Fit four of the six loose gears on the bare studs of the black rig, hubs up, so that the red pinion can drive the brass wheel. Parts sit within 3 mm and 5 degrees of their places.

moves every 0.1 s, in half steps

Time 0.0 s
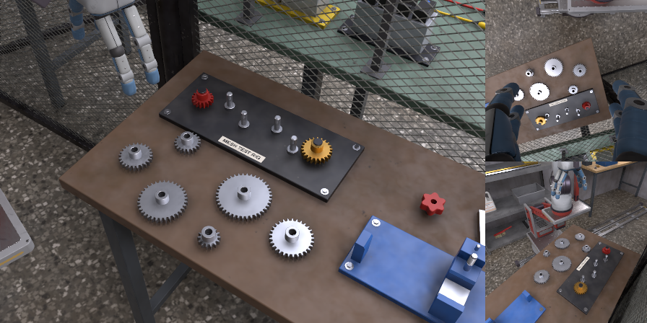C550 R455626402499600500439500580126t518426647i518574647m482574647r482426647e364547382

hold
R508504498t500504500i500496500m500496500r500504500
R517510493500502500500t500507500i500493500m500493500r500507500
R537524484500506500500t500510500i500491500m500491500r500509500
R559538473500510500500t500510500i500490500m500490500r500510500
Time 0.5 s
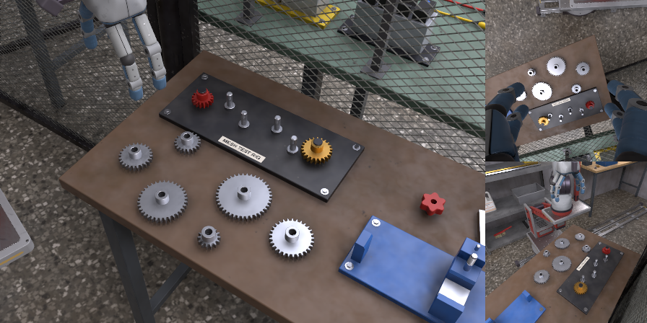C550 R460629400499600500441499581113t518435647i518565647m482565647r482435647e368547383

R578550466500510500500t500508500i500490500m500490500r500510500
R587554463500510500500t500506500i500496500m500496500r500504500
R589556463499510498500t500504500i500496500m500496500r500504500
R591558460499512498500t500499501i500492501m500492501r500508501
R589558461499510498500t500512502i500473500m500473500r500527500
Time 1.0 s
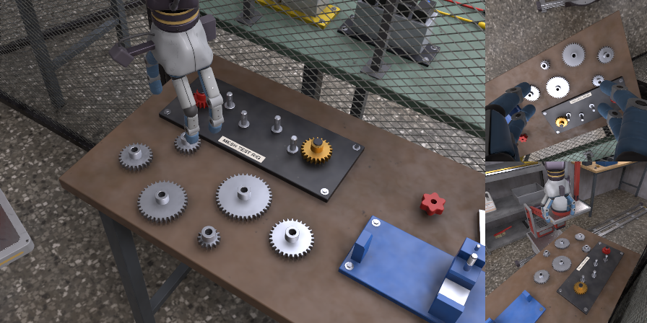C550 R482643391499600500450499586094t518443648i518553648m482553648r482447648e391549385

R591558460499510498500t500499499i500500499m500500499r500500499
R591558460499510498500t500502499i500501499m500501499r500499499
R591556460499512498500t500495498i500513499m500513499r500486499
R589558463499512498500
R589558463499510498500
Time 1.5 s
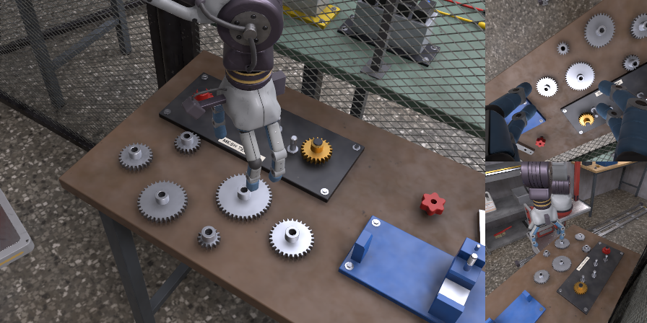C550 R505658381499600501458499591094t518444646i518554647m482554647r482445647e416556383

R585564464499510498500
R578572466499510498500
R565584472499510498500i500501500m500501500
R550596478499510498500
R531596485499512498500
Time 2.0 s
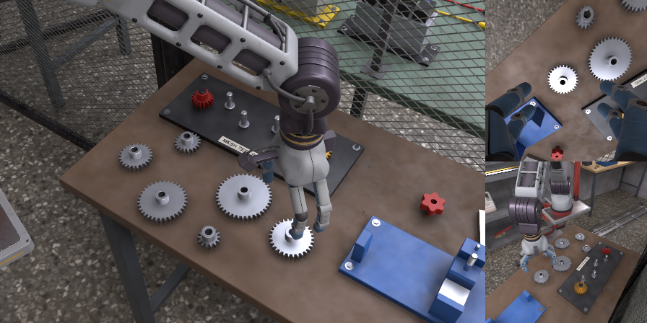C550 R522679374499600501466499594096t518444646i518556647m482556647r482444647e437569379

R516588491499512498500
R505570496500510500500
R501548498500506500500
R500524500
hold
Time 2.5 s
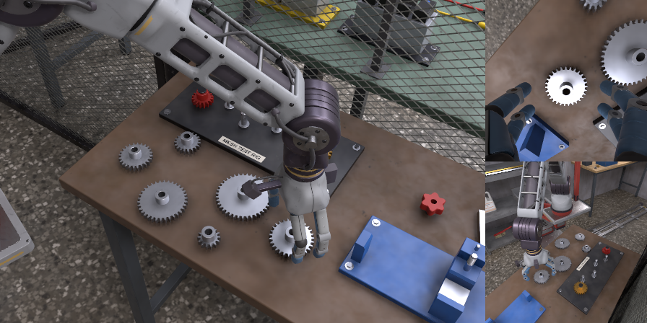C550 R523692373500600500472499596096t518444646i518556647m482556647r482444647e445576378

hold
hold
hold
R498522499t500503500i500498500m500498500r500502500
R496542499t500506500i500495500m500495500r500505500
R496550499t500509500i500492500m500492500r500508500
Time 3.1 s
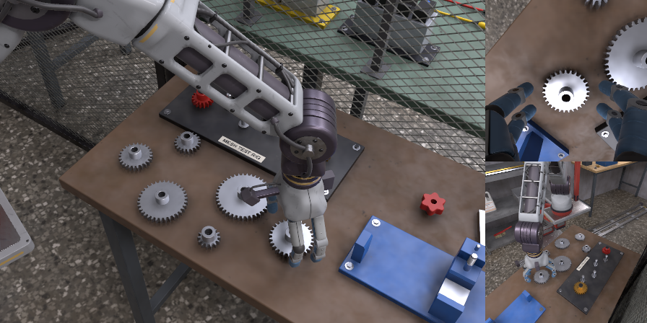C550 R522697373500600500472499596088t518448646i518553647m482553647r482447647e446577378

R498538501t500510500i500490500m500490500r500510500
R500524500i500489500m500489500r500511500
Rt500505500i500488500m500488500r500512500
Rt500504500i500488500m500488500r500512500
Rt500505500m500495500r500505500
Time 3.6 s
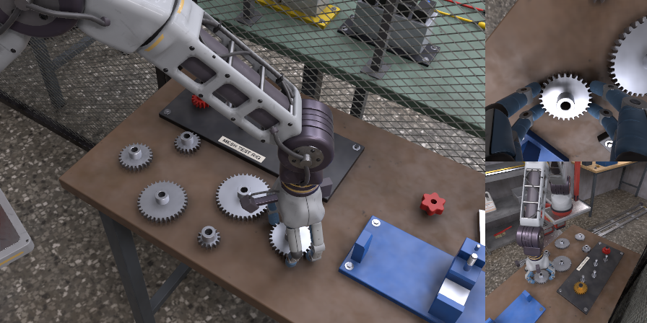C550 R522700373500600501472499596066t518458646i518541647m482540647r482459647e448579378

Rt500500501i500499500m500499500r500501500
Rt500506500i500490499m500490499r500511499
Rt500513498i500480497m500480496r500520497
Rt500517497i500474495m500474494r500526495
Rm500476495
R500500500500502500500
R500490500
R500470500500506500500
R499442502499510498500
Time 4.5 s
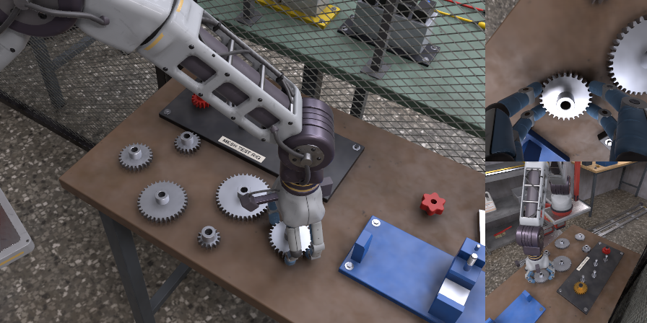C550 R522699373500600501473499596063t519460647i518539646m482537646r482462646e447578378

R494428514499514498500
R489426534500516500500
R481442557501516502500
R474462580500516500500
R467486596500518500500
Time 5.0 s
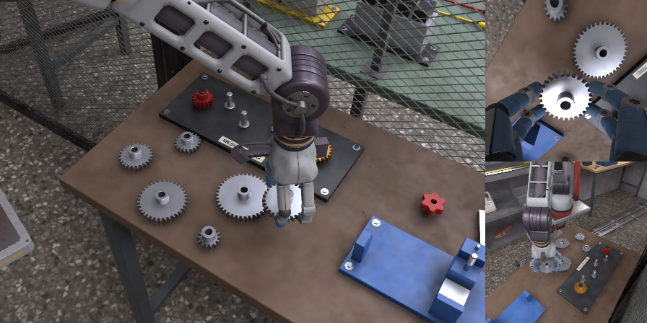C550 R519684383500600500487500599063t519460647i518539646m482537646r482462646e438570383

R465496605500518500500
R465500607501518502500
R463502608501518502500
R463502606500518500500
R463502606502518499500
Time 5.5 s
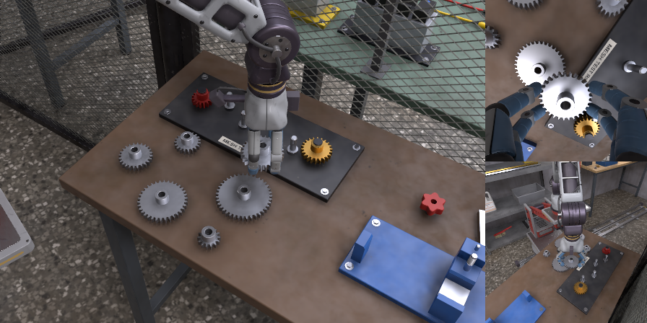C550 R509684410500600499503501600063t519460647i518539646m482537646r482462646e433567396

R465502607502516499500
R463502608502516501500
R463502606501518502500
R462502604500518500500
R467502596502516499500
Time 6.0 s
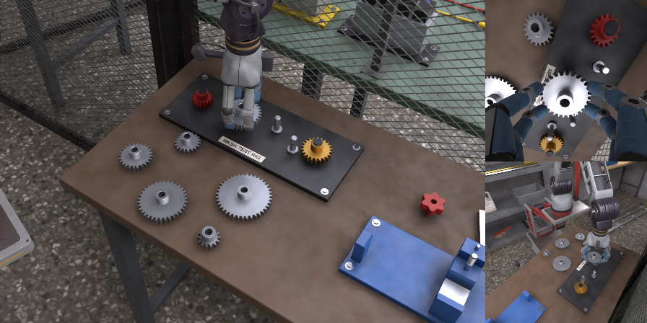C550 R500685437500600499518501598043t519468645i518528645m482526645r482473645e429567408

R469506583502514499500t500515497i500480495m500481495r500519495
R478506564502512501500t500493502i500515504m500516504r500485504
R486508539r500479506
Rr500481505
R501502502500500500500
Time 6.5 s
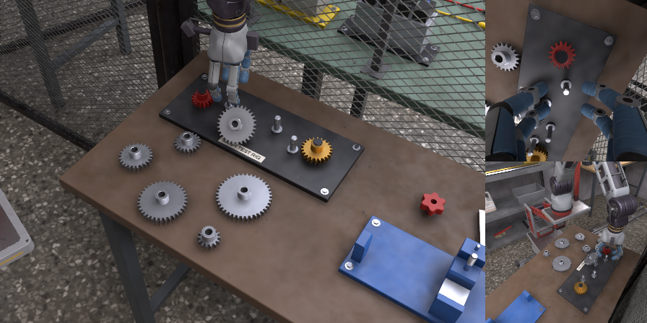C550 R495686451500600500526500597048t518467646i518531646m482531646r482466647e428568414

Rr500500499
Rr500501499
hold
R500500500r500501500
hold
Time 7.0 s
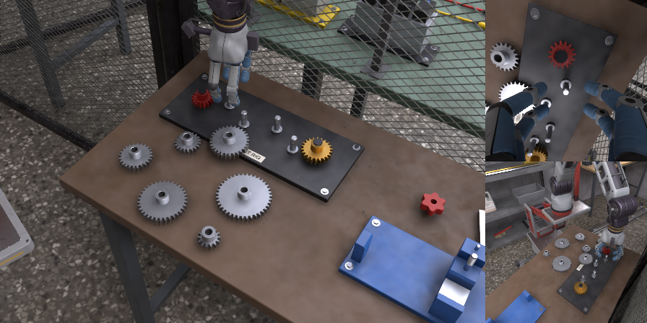C550 R496686451500600500526500597051t518466646i518533647m482533646r482466647e428568414

hold
hold
R500494500t500497500i500503500m500503500r500497500
R499488496t500494500i500506500m500506500r500494500
R501484487500494500500t500491500i500509500m500509500r500491500
R501484475500488500500t500490500i500511500m500511500r500489500
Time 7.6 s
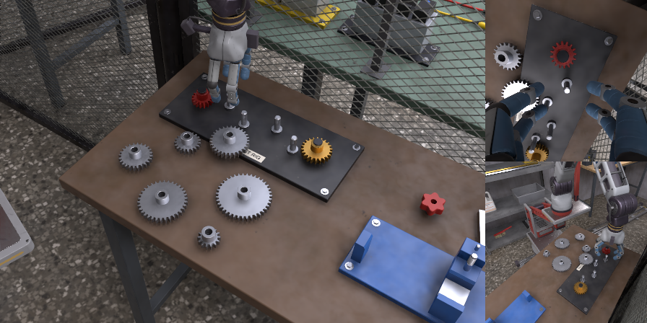C550 R495684450500600500525500597062t518461646i518538647m482539647r482461647e427567413

R501490460500478500500t500489500i500512500m500512500r500488500
R500498446500472500500t500489500i500512500m500512500r500488500
R499504438500468500500t500490500i500510500m500510500r500490500
R499504436500468500500
R500504440498466501500
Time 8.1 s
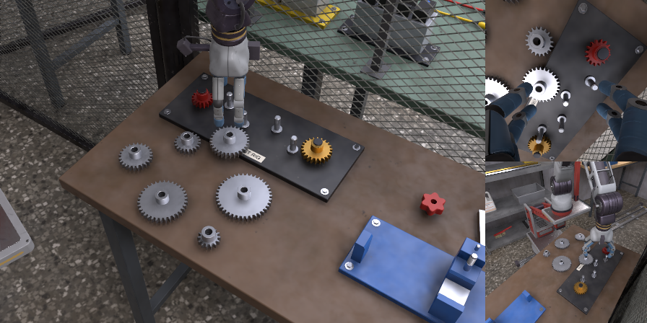C550 R496683437500600501501499600094t519445646i518554647m482555647r482445647e425564406

R500506446498466501500
R498504457498466501500
R497504468500468500500
R499502480500474500500i500501500
R501502487500482500500
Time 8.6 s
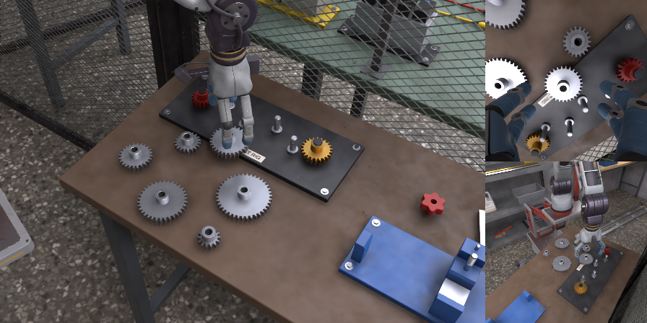C550 R495684426500600500474500596095t519444646i518555647m482555647r482445647e425563402

R500502494
hold
hold
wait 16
R501500502
hold
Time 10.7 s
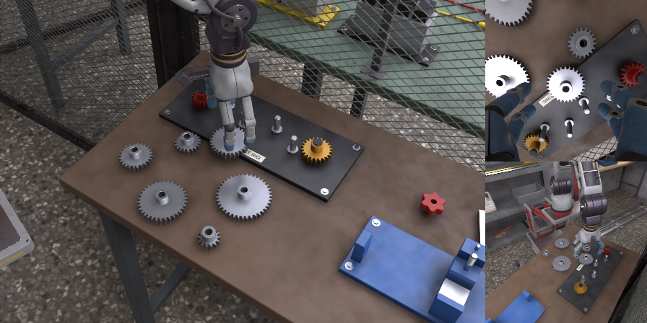C550 R495685426500600500470500595096t519444646i518556647m482555647r482445647e425563402

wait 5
R500500500498498501500
hold
R500500500
hold
hold
hold
hold
R500526500t500504500i500497500m500497500r500503500
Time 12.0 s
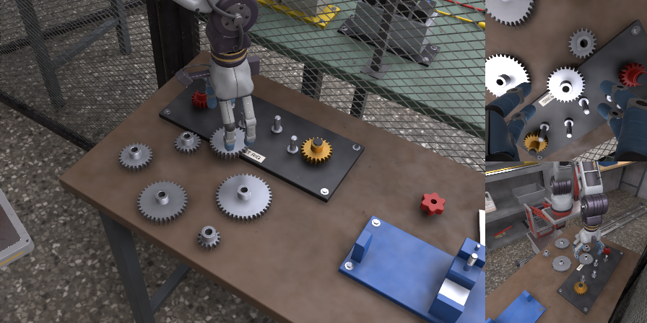C550 R495685426499600499469500595096t519444646i518556647m482555647r482445647e425563402

R500550500t500508500i500494500m500493500r500506500
R500562500t500510500i500491500m500490500r500509500
R499550498t500509500i500489500m500489500r500511500
R500536500t500506500i500489500m500489500r500511500
R500524500t500505500i500489500m500489500r500512500
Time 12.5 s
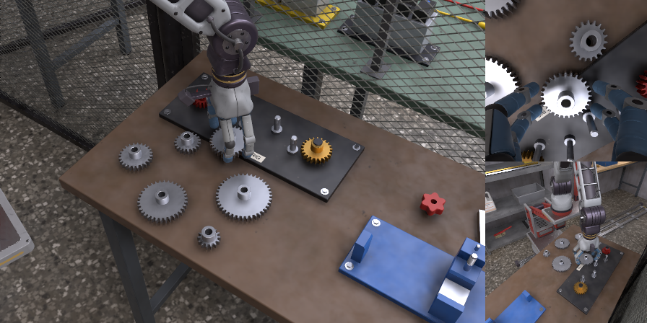C550 R495696426499600499469500595071t519456646i518544647m482543647r482457647e431567404

Rt500505500i500490500m500495500r500505500
R500506500t500501500i500501500m500501500r500499500
Rt500502500i500489499m500489499r500512499
Rt500509499i500479496m500479496r500521496
Rt500515498i500472494m500472494r500529494
Rm500475495
R499504498500500500500m500477495r500527494
Ri500475495m500477495
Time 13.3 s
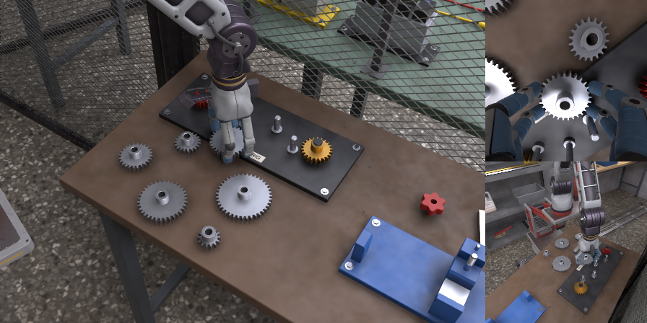C550 R495697426500600500469500595064t519459646i518539646m482537646r482461646e432568404

hold
R499502498500502500500
R499496498500504500500
R499482498500510500500
R500460500500518500500
R500444508500524500500
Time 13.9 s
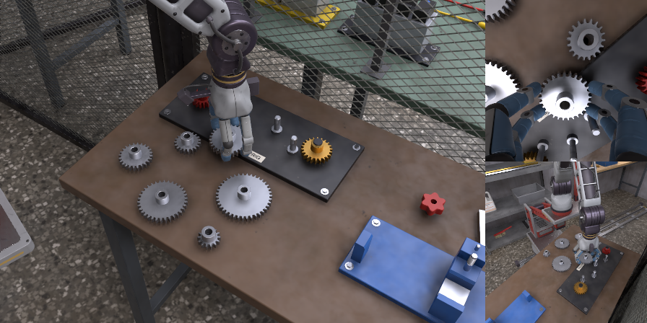C550 R495694426500600500476500597064t519459646i518538646m482536646r482461646e430566403

R501438520500530500500
R502450539500532500500
R501468556500534500500
R499488571500534500500
R499498577500534500500
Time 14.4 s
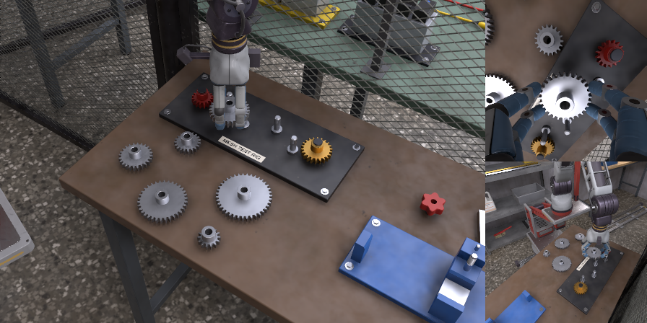C550 R495684436500600500504501600064t519459646i518538646m482536646r482461646e426565407

R500504575500532500500
R499506563500528500500
R498504544502522499500
R499502527502514499500
R500498515500508500500
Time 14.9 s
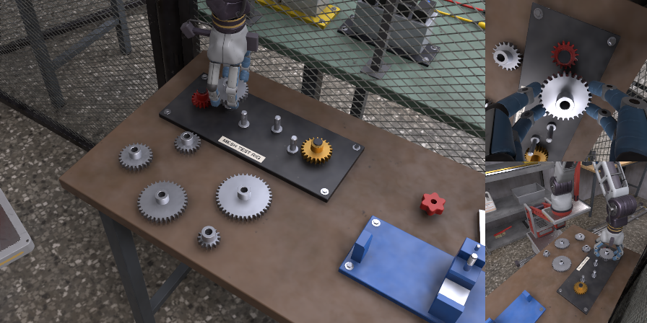C550 R495686450500600500526500597064t519459646i518538646m482536646r482461646e428568414

R500498506500502500500
hold
hold
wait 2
R499500498
R501504498500502500500
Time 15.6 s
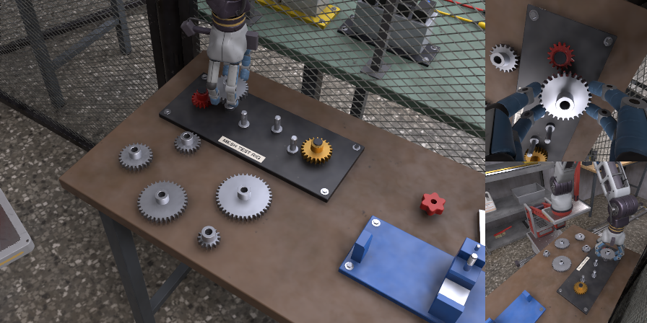C550 R495686451500600500526500596064t519459646i518538646m482536646r482461646e428568414

R501508498
R500508500
R500508500
R500510500
R500510500
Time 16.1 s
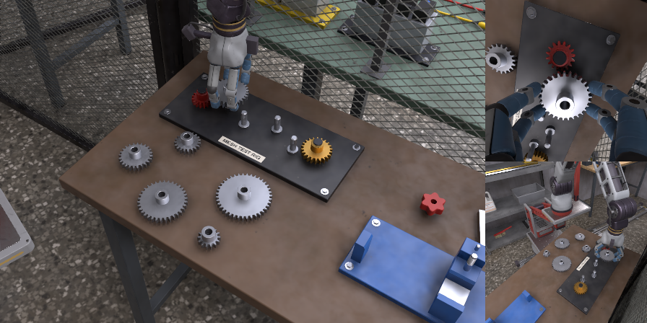C550 R495689451500600500527500596064t519459646i518538646m482537646r482461646e429569415

R500510500
R500510500
R500510500
R499508498
R500510500
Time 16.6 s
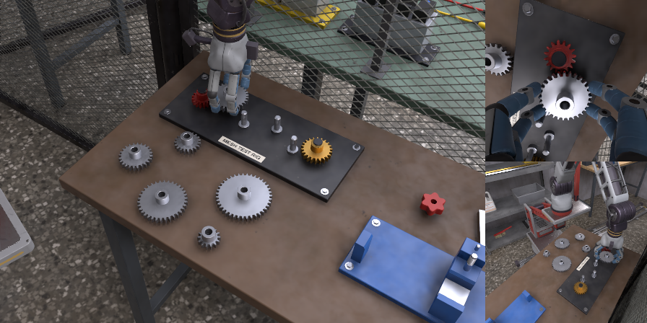C550 R495692451500600500527500596064t519459646i518538646m482537646r482461646e430570415

R500510500
R500512500
R499510498
R500510500
R500506500
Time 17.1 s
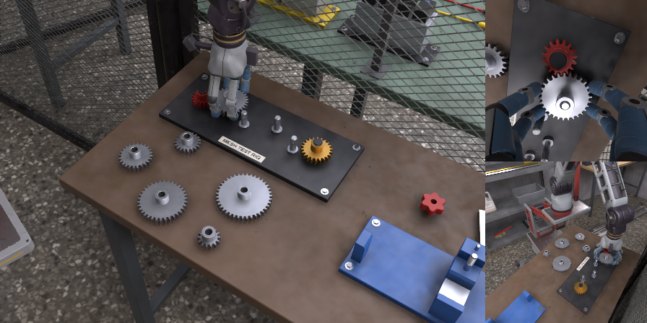C550 R495695451500600500527500596064t519459646i518538646m482537646r482461646e432571416

hold
hold
R500500500t500507499i500487498m500488498r500514498
Rt500499500i500499500m500499500r500501500
Ri500501500m500501500r500499500
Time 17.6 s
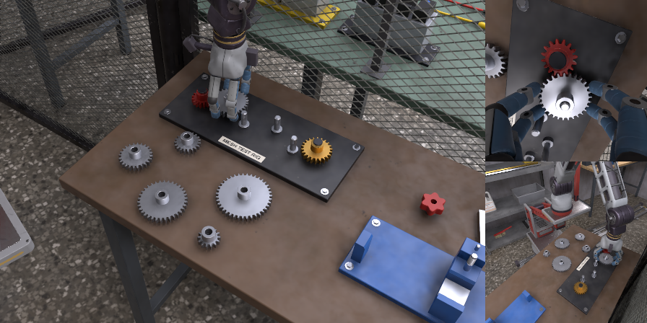C550 R495695451500600499527501596067t519457646i518540646m482538646r482459646e432571416

hold
Rt500499500i500501500m500501500r500499500
hold
Rt500495500i500505500m500505500r500495500
Rt500492500i500510500m500512500r500491500
Rt500494500
Rt500499500i500504500m500506500r500496500
R500498500
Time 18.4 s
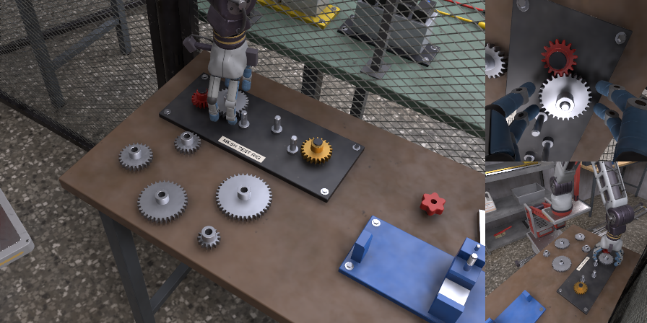C550 R495695451500600499527500596084t519450646i518550646m482550646r482450646e432571416

R500486500t500498500i500503500m500503500r500497500
R499472498t500493500i500506500m500507500r500493500
R499450496t500490500i500510500m500510500r500490500
R495436491t500490500i500511500m500510500r500490500
R483446469m500507500r500493500
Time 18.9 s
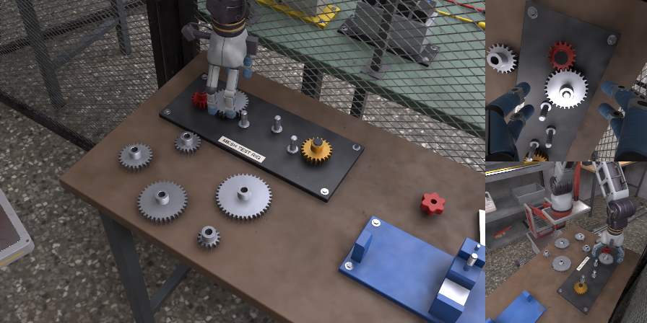C550 R495686450500600500527500596102t519441647i518559647m482559647r482441647e428568414

R469472440
R456492415501502502500i500501500
R451498404501504502500
R449502398500506500500
R449504398
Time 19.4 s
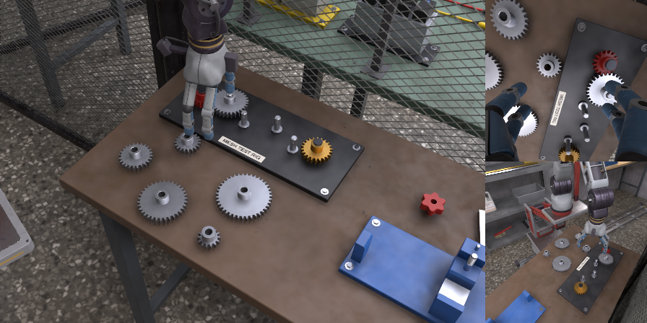C550 R485683430500600500530500596109t519437647i518563646m482562647r482438647e418559402

R448502396498504501500
R446504397498504501500
R446508397498504501500
R449516400498504501500
R457526412499504502500
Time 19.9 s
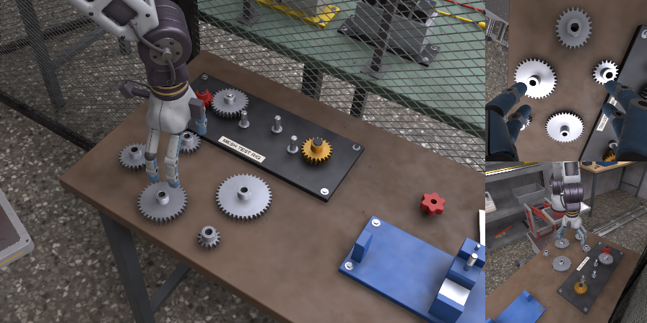C550 R472685404500600500533500594109t519437647i518563646m482562647r482438647e407553391

R464536429498504501500
R474534451498504501500
R483526469
R494514487
hold
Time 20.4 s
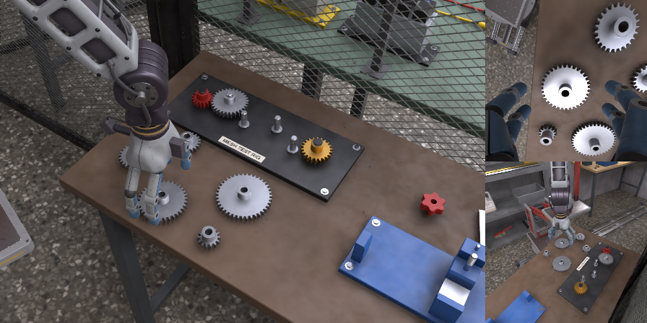C550 R466692392500600500535500594109t519437647i518563646m482562647r482438647e408553387

hold
hold
hold
R499520498t500504500i500497500m500497500r500503500
R499540498t500508500i500493500m500494500r500506500
R500548500t500510500i500490500m500491500r500509500
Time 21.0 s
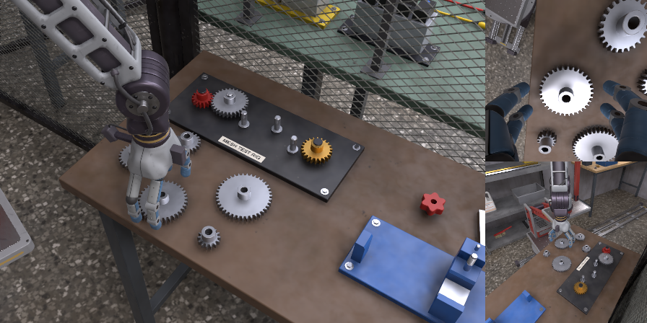C550 R466697392499600499535501594099t519443647i518558646m482558647r482442647e412555387

R500538500t500509500i500489500m500489500r500510500
R500522500t500506500i500489500m500489500r500511500
Rt500505500i500489500m500488500r500511500
R500504500t500505500i500494500m500495500r500510500
Rt500497500i500498500m500499500r500501500
Rt500501501i500489500m500490500r500510500
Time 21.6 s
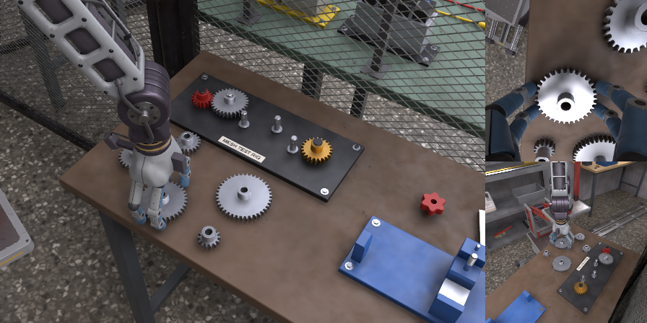C550 R466700392500600500535500594081t519451647i518548646m482548646r482452647e416557388

Rt500509501i500479499m500480499r500520499
Rt500514500i500472497m500473497r500527497
hold
Rm500476497
R499500498t499513499m500479497
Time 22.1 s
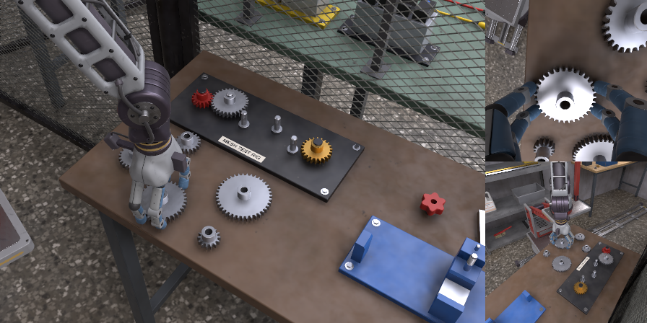C550 R466700392500600500535500594079t519451647i518546646m482543646r482454646e416557388

R499492498i500475497
R500474500500500500500t499514499r500523497
R503448503
R511430509500498500500
R524424520500496500500
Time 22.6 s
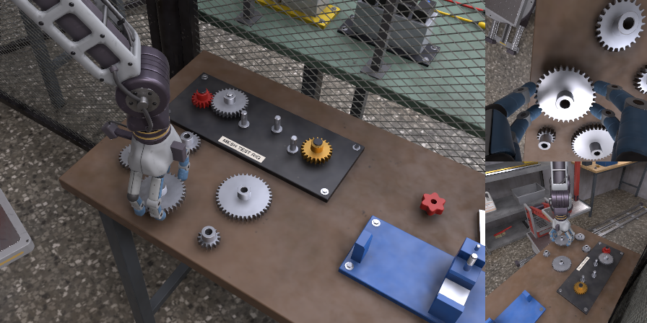C550 R466692393500600500535500594079t519451647i518546646m482543646r482455647e409554387

R543438534500496500500
R561460547500496500500
R574484558
R580496565500496500500
R585500568
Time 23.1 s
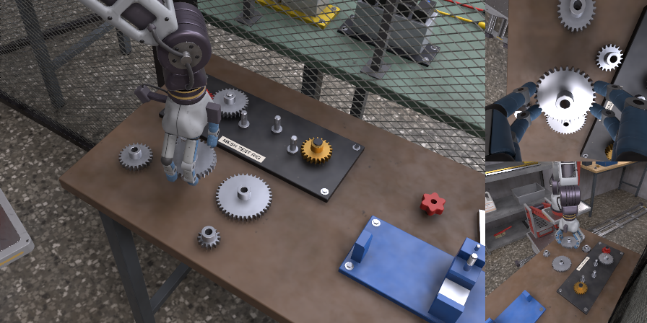C550 R482684405500600499532501595079t519451647i518546646m482543646r482455647e414556392

R585502568502496499500
R585502568502496499500
R585502568502496499500
R585502568500496500500
R583500566
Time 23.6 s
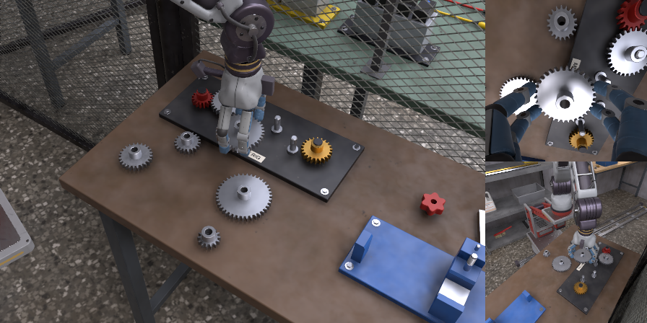C550 R503685422499600500528501596079t519451647i518546646m482543646r482455647e430566401

R575500560
R566500550501498498500
R550500538501496498500
R532498524
R514496513
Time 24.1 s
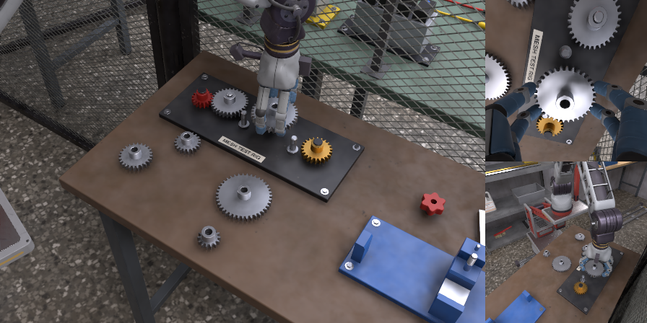C550 R518686434500600500526501596079t519451647i518546646m482543646r482455647e441575407

hold
hold
R500496500
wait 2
R502498499
R504502499
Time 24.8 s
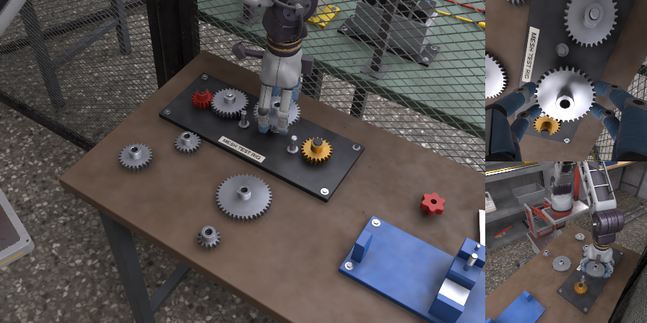C550 R519686434500600500526500596079t519451647i518546646m482543646r482455647e441576407

R504504499
R502504499
R500502500
R500504500
R500506500
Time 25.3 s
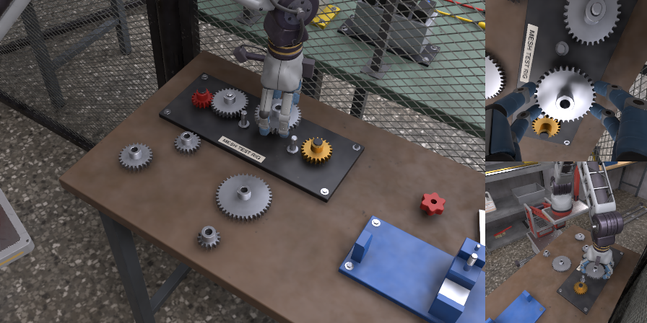C550 R519688434500600500526500596079t519451647i518546646m482543646r482455647e442577408

R500510500
R500510500
R500510500
R500508500
R500508500
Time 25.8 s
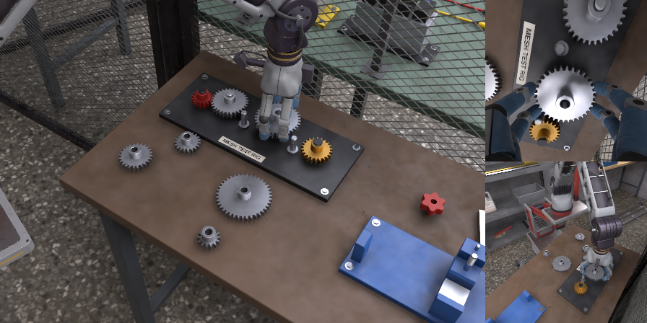C550 R519691434500600500526500596079t519451647i518546646m482543646r482455647e443578408

R500508500
R500510500
R500510500
R500508500
R500508500
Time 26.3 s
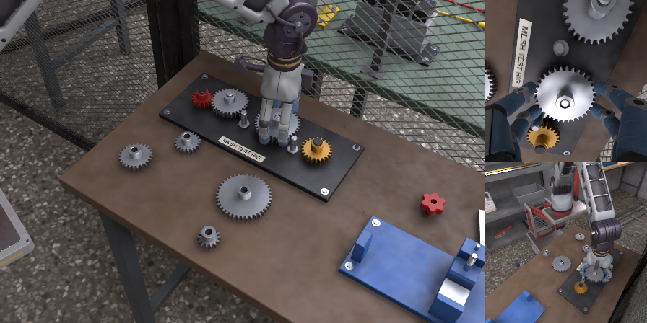C550 R519694434500600500526500596079t519451647i518546646m482543646r482455647e444579408

R500510500
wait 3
R500502500t500509500i500483499m500486499r500515499
R500500500t500502500i500496500m500497500r500504500
Rt500499500i500501500m500501500r500499500
R500498500
R498492501t500499500m500501500
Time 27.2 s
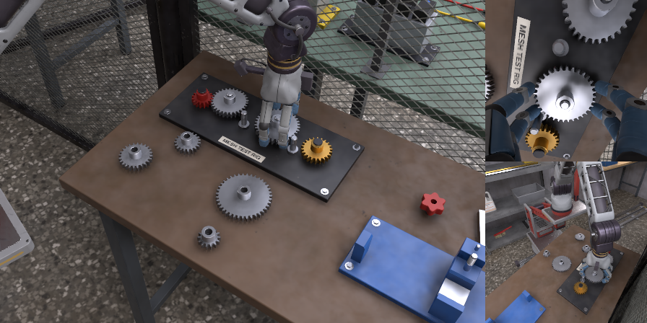C550 R519695434500600500526500596082t519449647i518548646m482545647r482453647e445580409

R498486501i500501500r500499500
R498480501t500496500i500503500m500503500r500497500
R500480500t500494500i500507500m500510500r500492500
R500484500i500507500m500510500r500492500
Rt500498500
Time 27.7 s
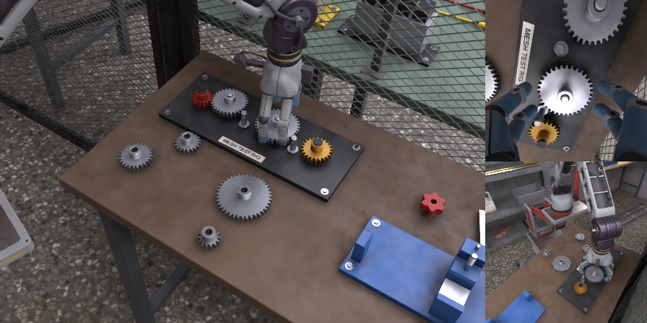C550 R519691434500600500526500596094t519444647i518554646m482553647r482446647e443578408

hold
hold
hold
R500488500t500507500i500496500m500496500r500504500
R499476498500498500500t500510499i500492500m500493500r500507500
R491460498500494500500t500512499i500489500m500490500r500510500
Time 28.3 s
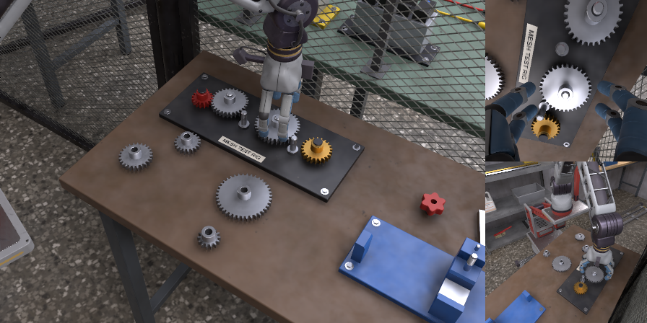C550 R519688434500600500525500597082t519452647i518550646m482550647r482449647e442577408

R476458496500488500500i500489500m500489500r500511500
R448470494500478500500t500505500i500489500m500489500r500511500
R422490488501472502500t500503500i500489500m500489500r500511500
R405500487501468502500t500505500i500488500m500489500r500511500
R398504485500466500500t500507500i500489500m500488500r500512500
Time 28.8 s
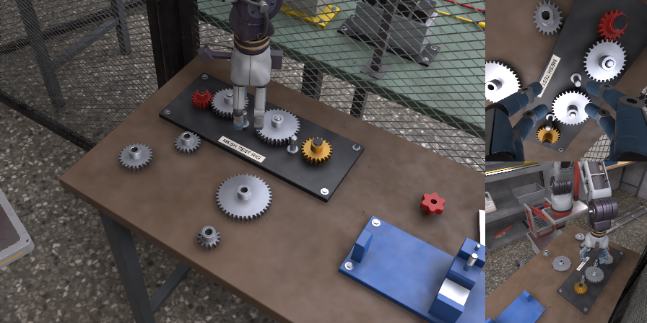C550 R502683432500600500504500600056t519461646i518533646m482534647r482466647e431567405

R398512485498466501500t500509500i500495500m500495500r500505500
R403520485498466501500t500510500i500495500m500495500r500505500
R416530490501466502500t500501500m500496499r500504499
R433534491501468502500t500505499i500487497m500487497r500513497
R455532496501476502500t500502500i500499500m500499500r500502500
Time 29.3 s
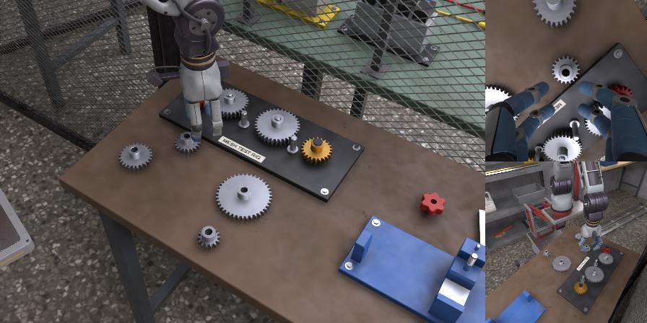C550 R481690429500600500475500597036t519470646i518522645m482522645r482477645e419560403

R472520497500482500500i500498500m500499500r500501500
Rt500508498i500493498m500493498r500508498
Rt500502501i500503501m500503501r500497501
R500500500
hold
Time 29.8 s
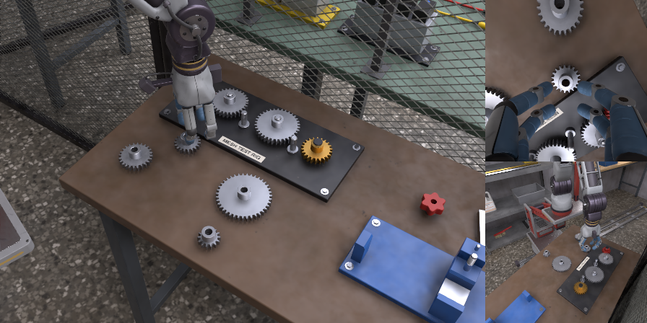C550 R479691429500600500470500595035t519474647i518525646m482525646r482475646e419560403

hold
hold
R501512502t500504500i500496500m500496500r500504500
R501524502t500508500i500492500m500492500r500508500
R500528500t500511500i500489500m500490500r500510500
R500522500t500511500i500489500m500489500r500511500
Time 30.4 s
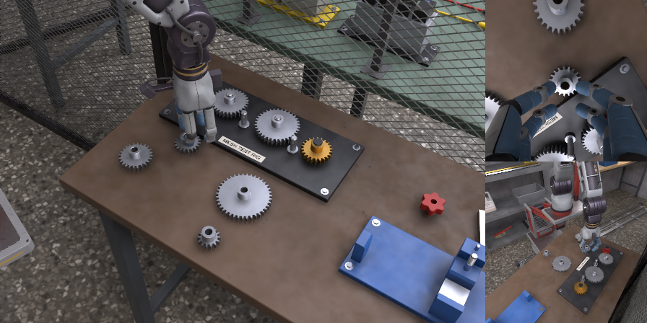C550 R479695429500600500470500595023t519481647i518519647m482520647r482480647e421561404

Rt500501500i500494500m500495500r500505500
R500506500i500499499m500494500r500506500
Rt500508497i500492497m500495498r500504498
Rt500514495i500485494m500489495r500511495
Rt500518493i500478491m500484492r500516492
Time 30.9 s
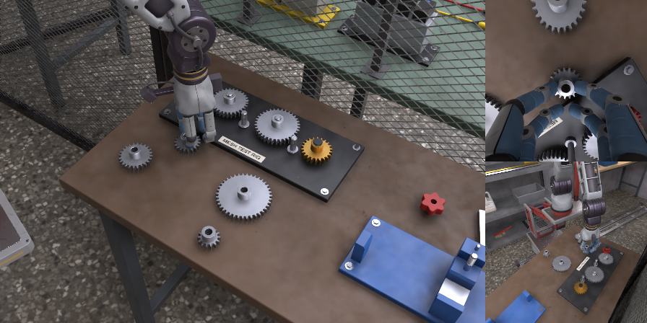C550 R479697429499600500470500595019t519483647i518518647m482509645r482490645e422562405

Ri500476490m500486493r500514493
Rm500490495
R501494502500498500500i500477490r500510495
R501484502500496500500
R502466501500494500500
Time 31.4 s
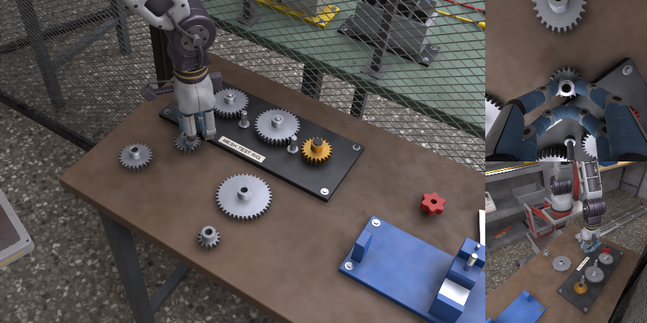C550 R479695429499600500469500595018t519484647i518518647m482506643r482494643e421561404

R505444503500490500500
R519434509500484500500
R540434518500480500500
R566454527498478501500
R584478535498478501500
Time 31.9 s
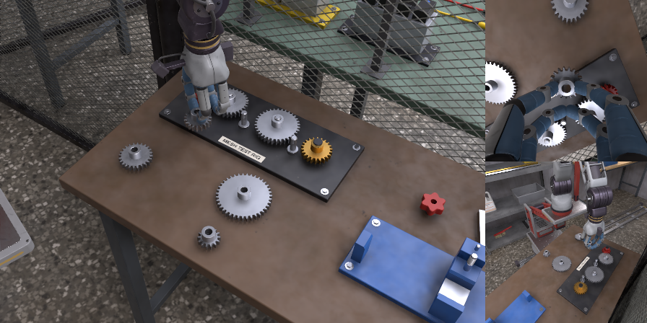C550 R486681432500600500456500590018t519484647i518518647m482506643r482494643e418560403

R591500537500478500500
R586506534500482500500
R567506525500486500500
R542504517500490500500
R521500509
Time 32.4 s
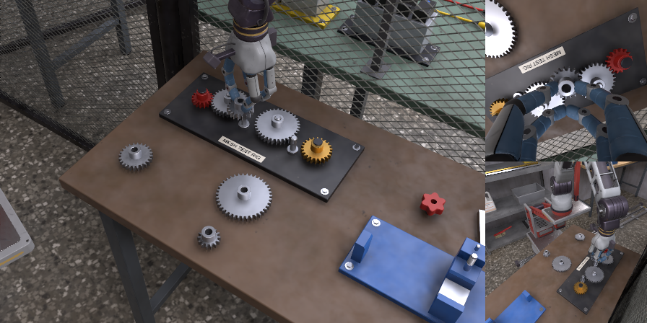C550 R505682440499600499443500582018t519484647i518518647m482506643r482494643e432569409

hold
R502500501
hold
hold
hold
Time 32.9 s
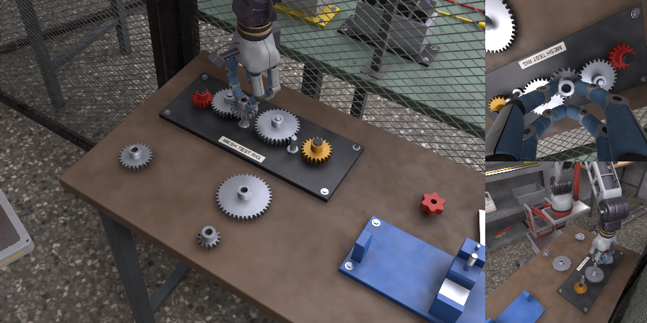C550 R506682440499600500443500582018t519484647i518518647m482506643r482494643e432569409

R500502500
R500506500500502500500
R500510500
R499510498
R499510498
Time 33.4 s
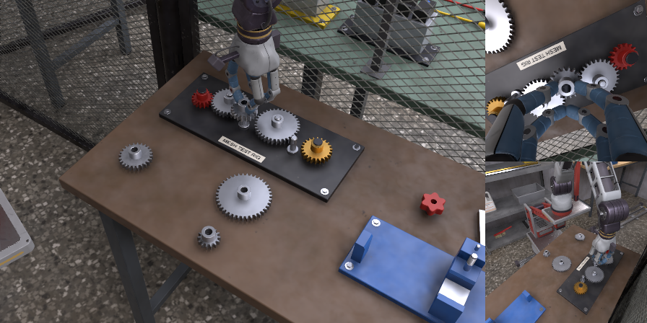C550 R506684440499600500444500583018t519484647i518518647m482506643r482494643e433570409

R500510500
R500510500
R500512500
R500512500
R500512500
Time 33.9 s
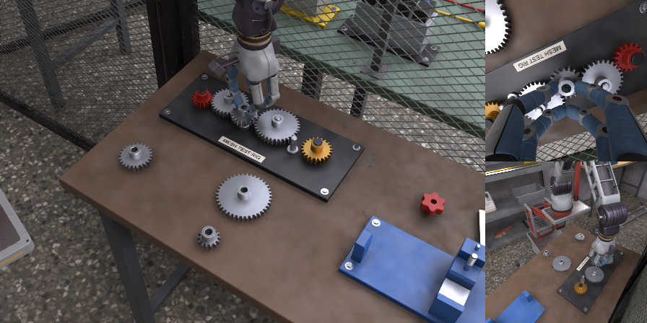C550 R506688440499600500444500583018t519484647i518518647m482506643r482494643e434571410

R500510500
R500510500
R500510500
R500510500
R500512500
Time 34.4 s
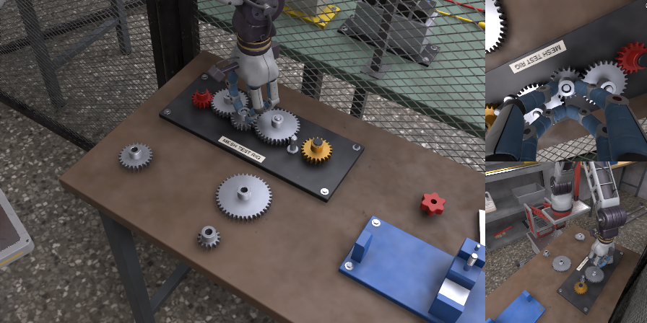C550 R506690440500600500444500583018t519484647i518518647m482506643r482494643e435572410

R500512500
R500508500
R500504500
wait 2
Rt499515495i500478491r500509496
R500500500t500507497i500489496m500495498r500505498
Rt501500500i500499500m500500501r500501500
R500500500t500499500i500501500m500501500r500499500
hold
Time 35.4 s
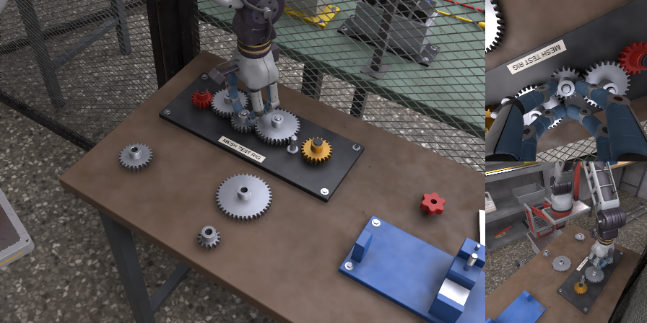C550 R506692440499600500444500583022t519482647i518520647m482507644r482493644e436573411

Rt500500499i500500499m500501499r500499499
Rt500499500i500501500m500501500r500499500
Rt500495500i500505500m500506501r500494501
Rt500492499i500509499m500514502r500487502
Rt500492499i500508499m500516502r500484502
Rt500496500i500504500m500513502r500487502
hold
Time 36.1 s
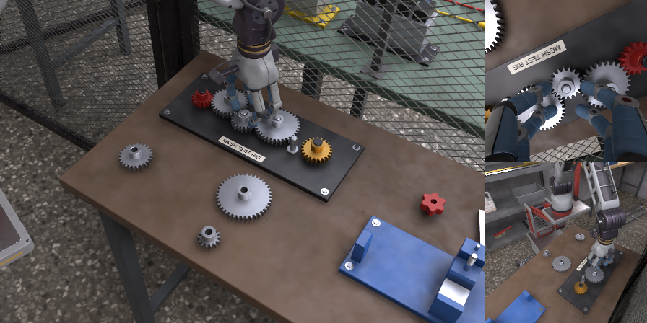C550 R506692440499600500444500583039t519473646i518528646m482523646r482477645e436573411

R500492500i500499500m500504501r500496501
R500480500i500499500r500496501
R498464494
R496454485500498500500
R491458461500496500500
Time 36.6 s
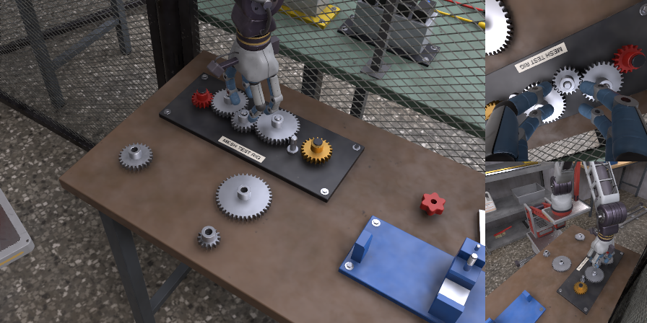C550 R506686439500600500443500582038t519473647i518527647m482526647r482473647e433570409

R483478432500494500500
R478494406500492500500
R474502397500492500500
R473502393500492500500
R473502393500492500500
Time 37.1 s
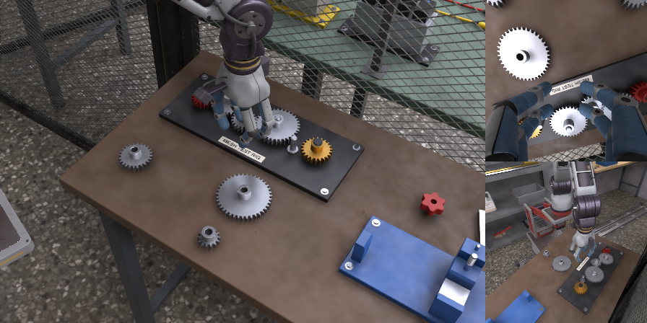C550 R500683417500600500438500579038t519473647i518527647m482526647r482473647e427563398

R475502393498492501500
R475504393498492501500
R475506393498490501500
R475512395498490501500
R476522405498492501500
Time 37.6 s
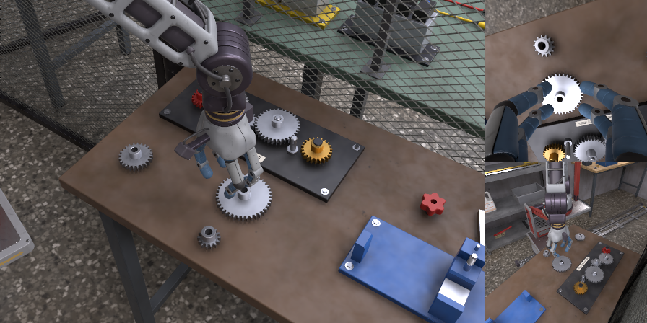C550 R494684390500600500432500574038t519473647i518527647m482526647r482473647e422560386

R480532419500492500500
R486534442500492500500
R490528463
R495518483498498501500
R498508492
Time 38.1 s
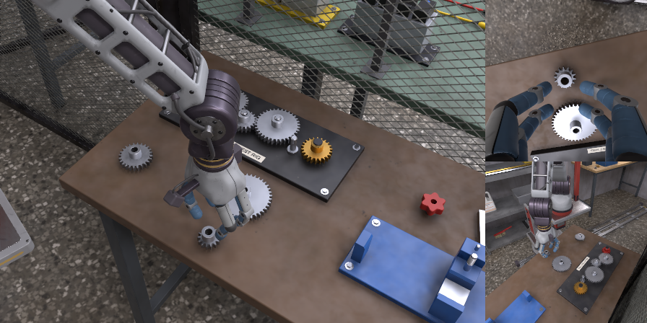C550 R490691377499600501429499570038t519473647i518527647m482526647r482473647e424561380

hold
hold
hold
hold
R500512500t500504500i500497500m500497500r500503500
R500522500t500508500i500493500m500493500r500507500
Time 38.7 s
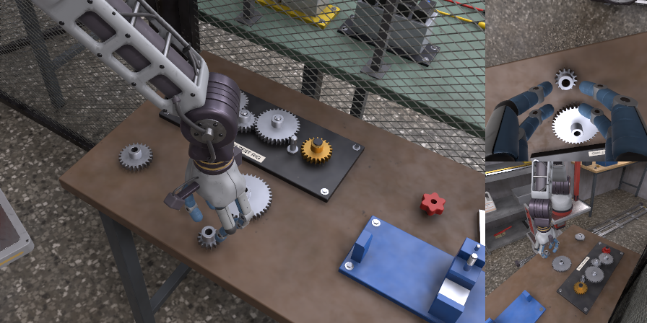C550 R490692376499600500429500570037t519474647i518527647m482526647r482473647e425561380

R500528500t500510500i500490500m500490500r500510500
R500522500t500511500i500489500m500489500r500511500
R500512500t500506500i500490500m500495500r500510500
Rt500500499i500500499m500495500r500505500
Rt500505498i500495498m500497499r500502499
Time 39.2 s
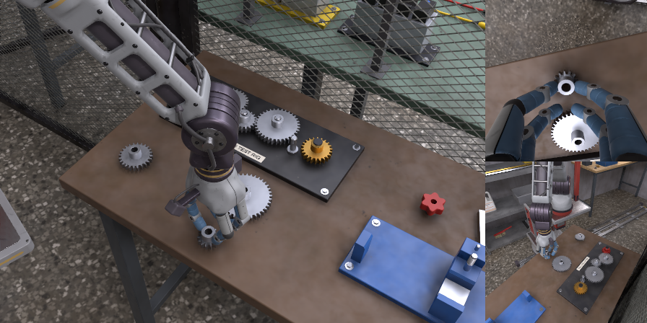C550 R490696376499600500429500570021t519482647i518519647m482514647r482487647e428563380

Rt500512496i500487495m500490496r500508496
Rt500516494i500480493m500484493r500515493
Rt500517493i500477490m500484492r500516492
Rm500489495r500511495
R500496500
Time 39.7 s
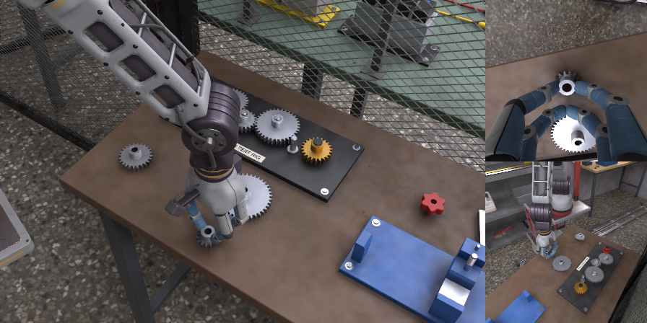C550 R490696376499600500429500570017t519485647i518518647m482506643r482494643e428563380

R500488500i500478491
R501468502
R504446505
R513432515
R525434530
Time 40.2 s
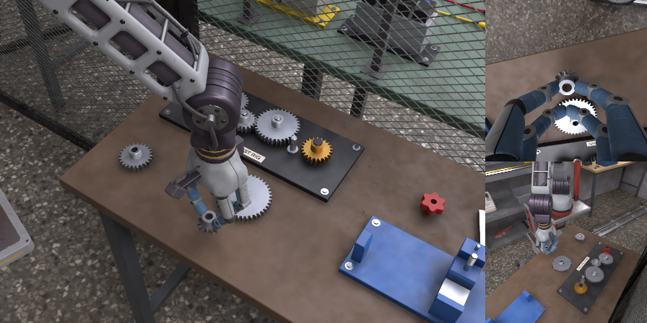C550 R492685378500600500429500570017t519485647i518518647m482506643r482494643e422559381

R541448549
R554472568
R566490579
R570502587
R572504588
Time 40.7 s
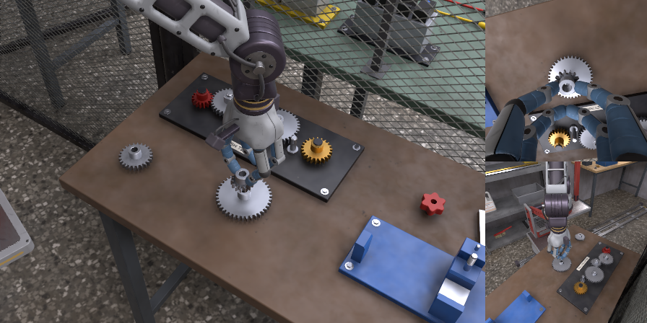C550 R507680397499600500429500570017t519485647i518518647m482506643r482494643e428563388

R573506590
R572504588
R570506587
R566506579
R557504569
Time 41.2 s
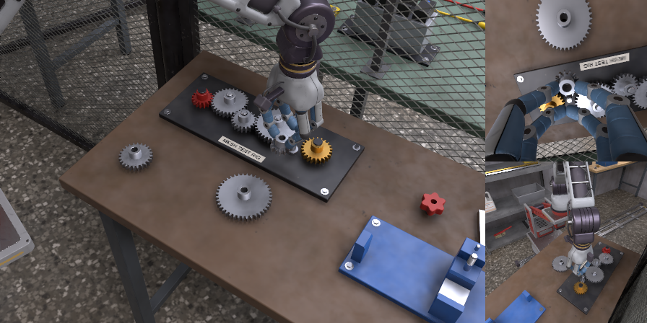C550 R524682418499600499429500570017t519485647i518518647m482506643r482494643e441574399

R542502553
R526502534
R513500517
R506498507
hold
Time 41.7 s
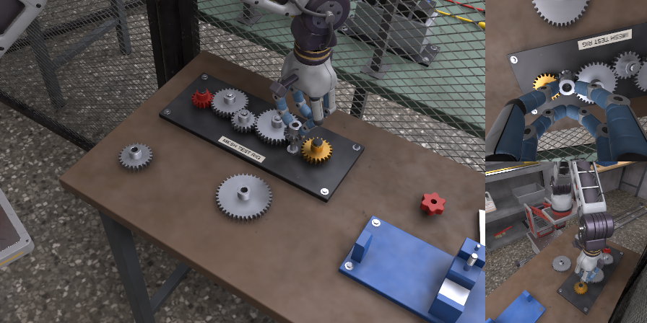C550 R529682424499600500429500570017t519485647i518518647m482506643r482494643e446579403

hold
R499500498
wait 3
R500502500
R500506500
R500510500
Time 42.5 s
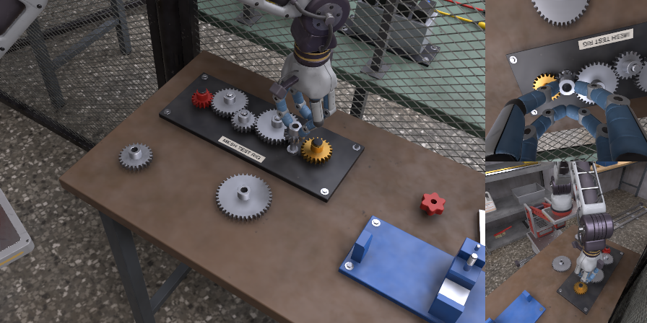C550 R529683424499600500429500570017t519485647i518518647m482506643r482494643e446579403

R500510500
R500510500
R500512500
R500512500
R500512500
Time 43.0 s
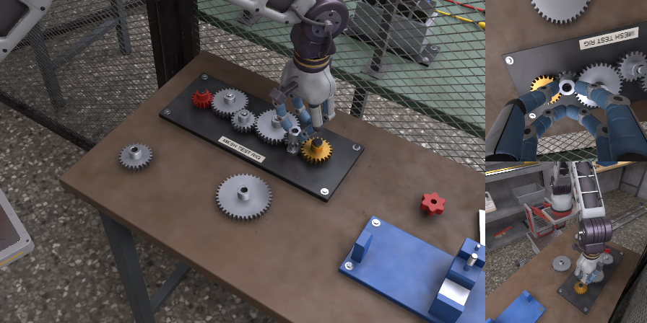C550 R529686424499600500429500570017t519485647i518518647m482506643r482494643e447581403

R500510500
R500512500
R500512500
R500512500
R500512500
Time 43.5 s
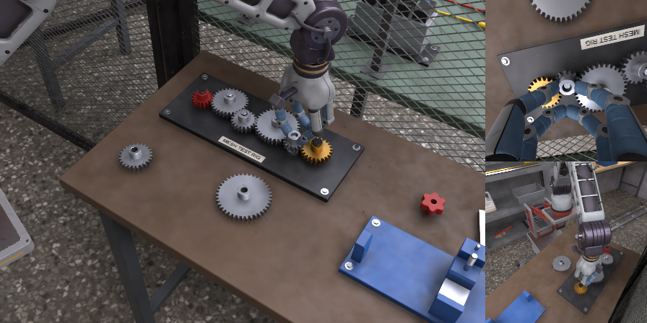C550 R529689424499600500429500570017t519485647i518518647m482506643r482494643e448582403

R500512500
R500512500
R500510500
R500508500
hold
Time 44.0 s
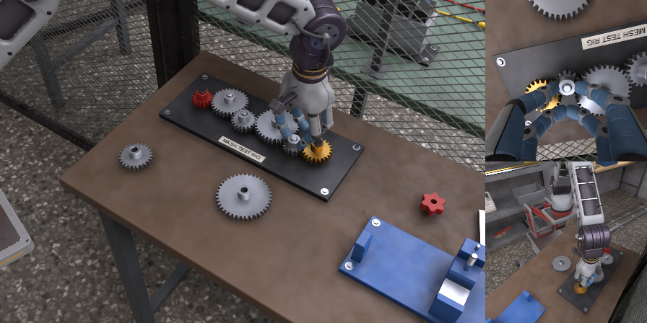C550 R529692424499600500429500570019t519484647i518519647m482506643r482493643e449583404

hold
Rt500511496i500484494m500493497r500507497
R500500500t500503499i500495499m500498499r500502499
Rt500499500i500501500m500501500r500499500
hold
R500500500t500499500m500501500r500499500
R500498500i500501500
R500492500t500497500i500503500m500503500r500497500
R500486500t500494499i500506499m500510501r500491501
R500482500t500496499i500504499m500511502r500489502
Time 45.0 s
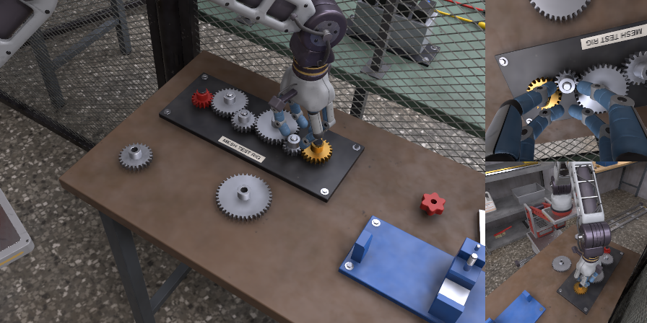C550 R529690424499600500429500570029t519478647i518524646m482513644r482487644e449582403

R500482500i500501500m500510503r500490503
R500486500i500499500m500506502
Ri500497500m500504501r500496501
hold
hold
R500490500t500496500i500503500m500505500r500495500
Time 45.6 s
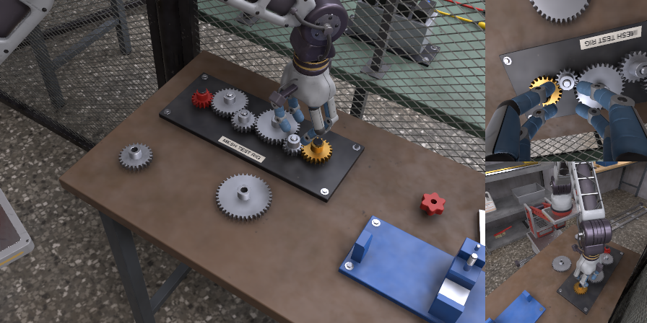C550 R529687424499600500429500570028t519478646i518522646m482522647r482478647e448581403

R500474500t500495500i500505500m500505500r500495500
R500446500i500504500
R498422499
R489402497m500501500r500499500
R478394496
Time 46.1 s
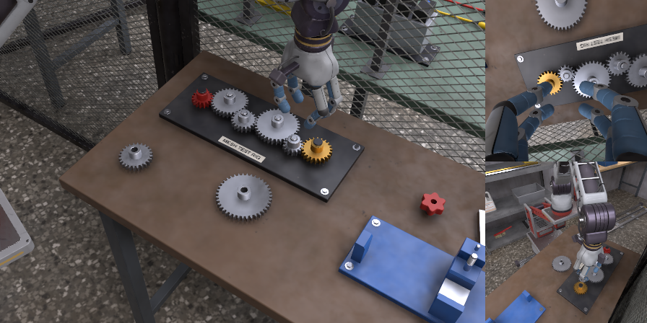C550 R528673424500600500429500570038t519473646i518527646m482526647r482474647e443576402

R469402492
R462418492
R469444492
R478464496
R491486496
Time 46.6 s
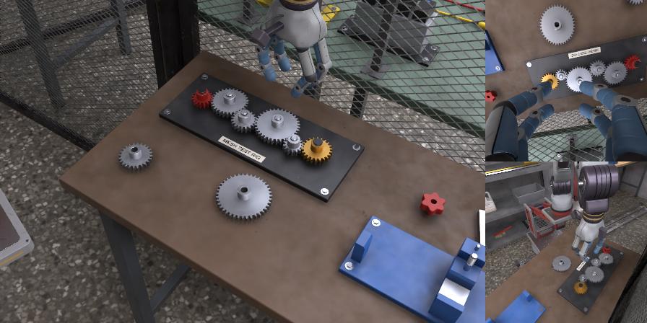C550 R521655422500600500429500570038t519473646i518527646m482527647r482473647e433567399

hold
R500500500
hold
hold
hold
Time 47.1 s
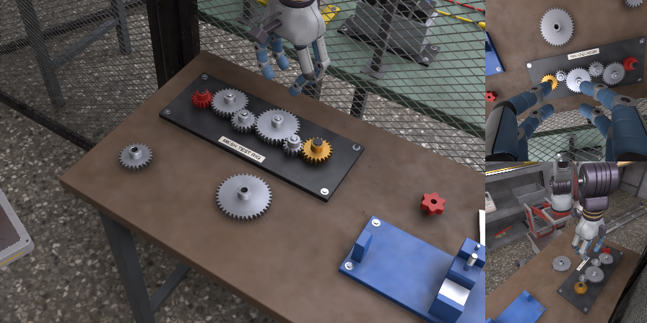C550 R521654422499600500429500570038t519473646i518527646m482527647r482473647e432567399

hold
hold
hold
hold
hold
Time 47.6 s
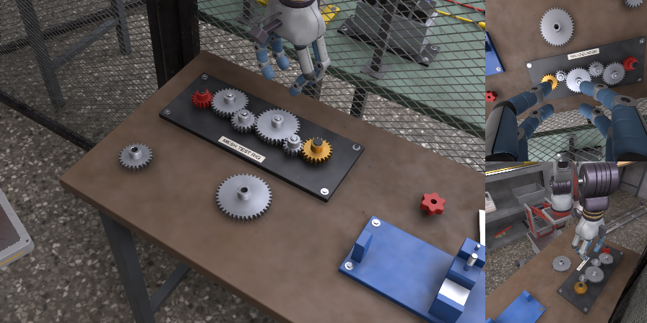C550 R521654422499600500429500570038t519473646i518527646m482527647r482473647e432567399

done
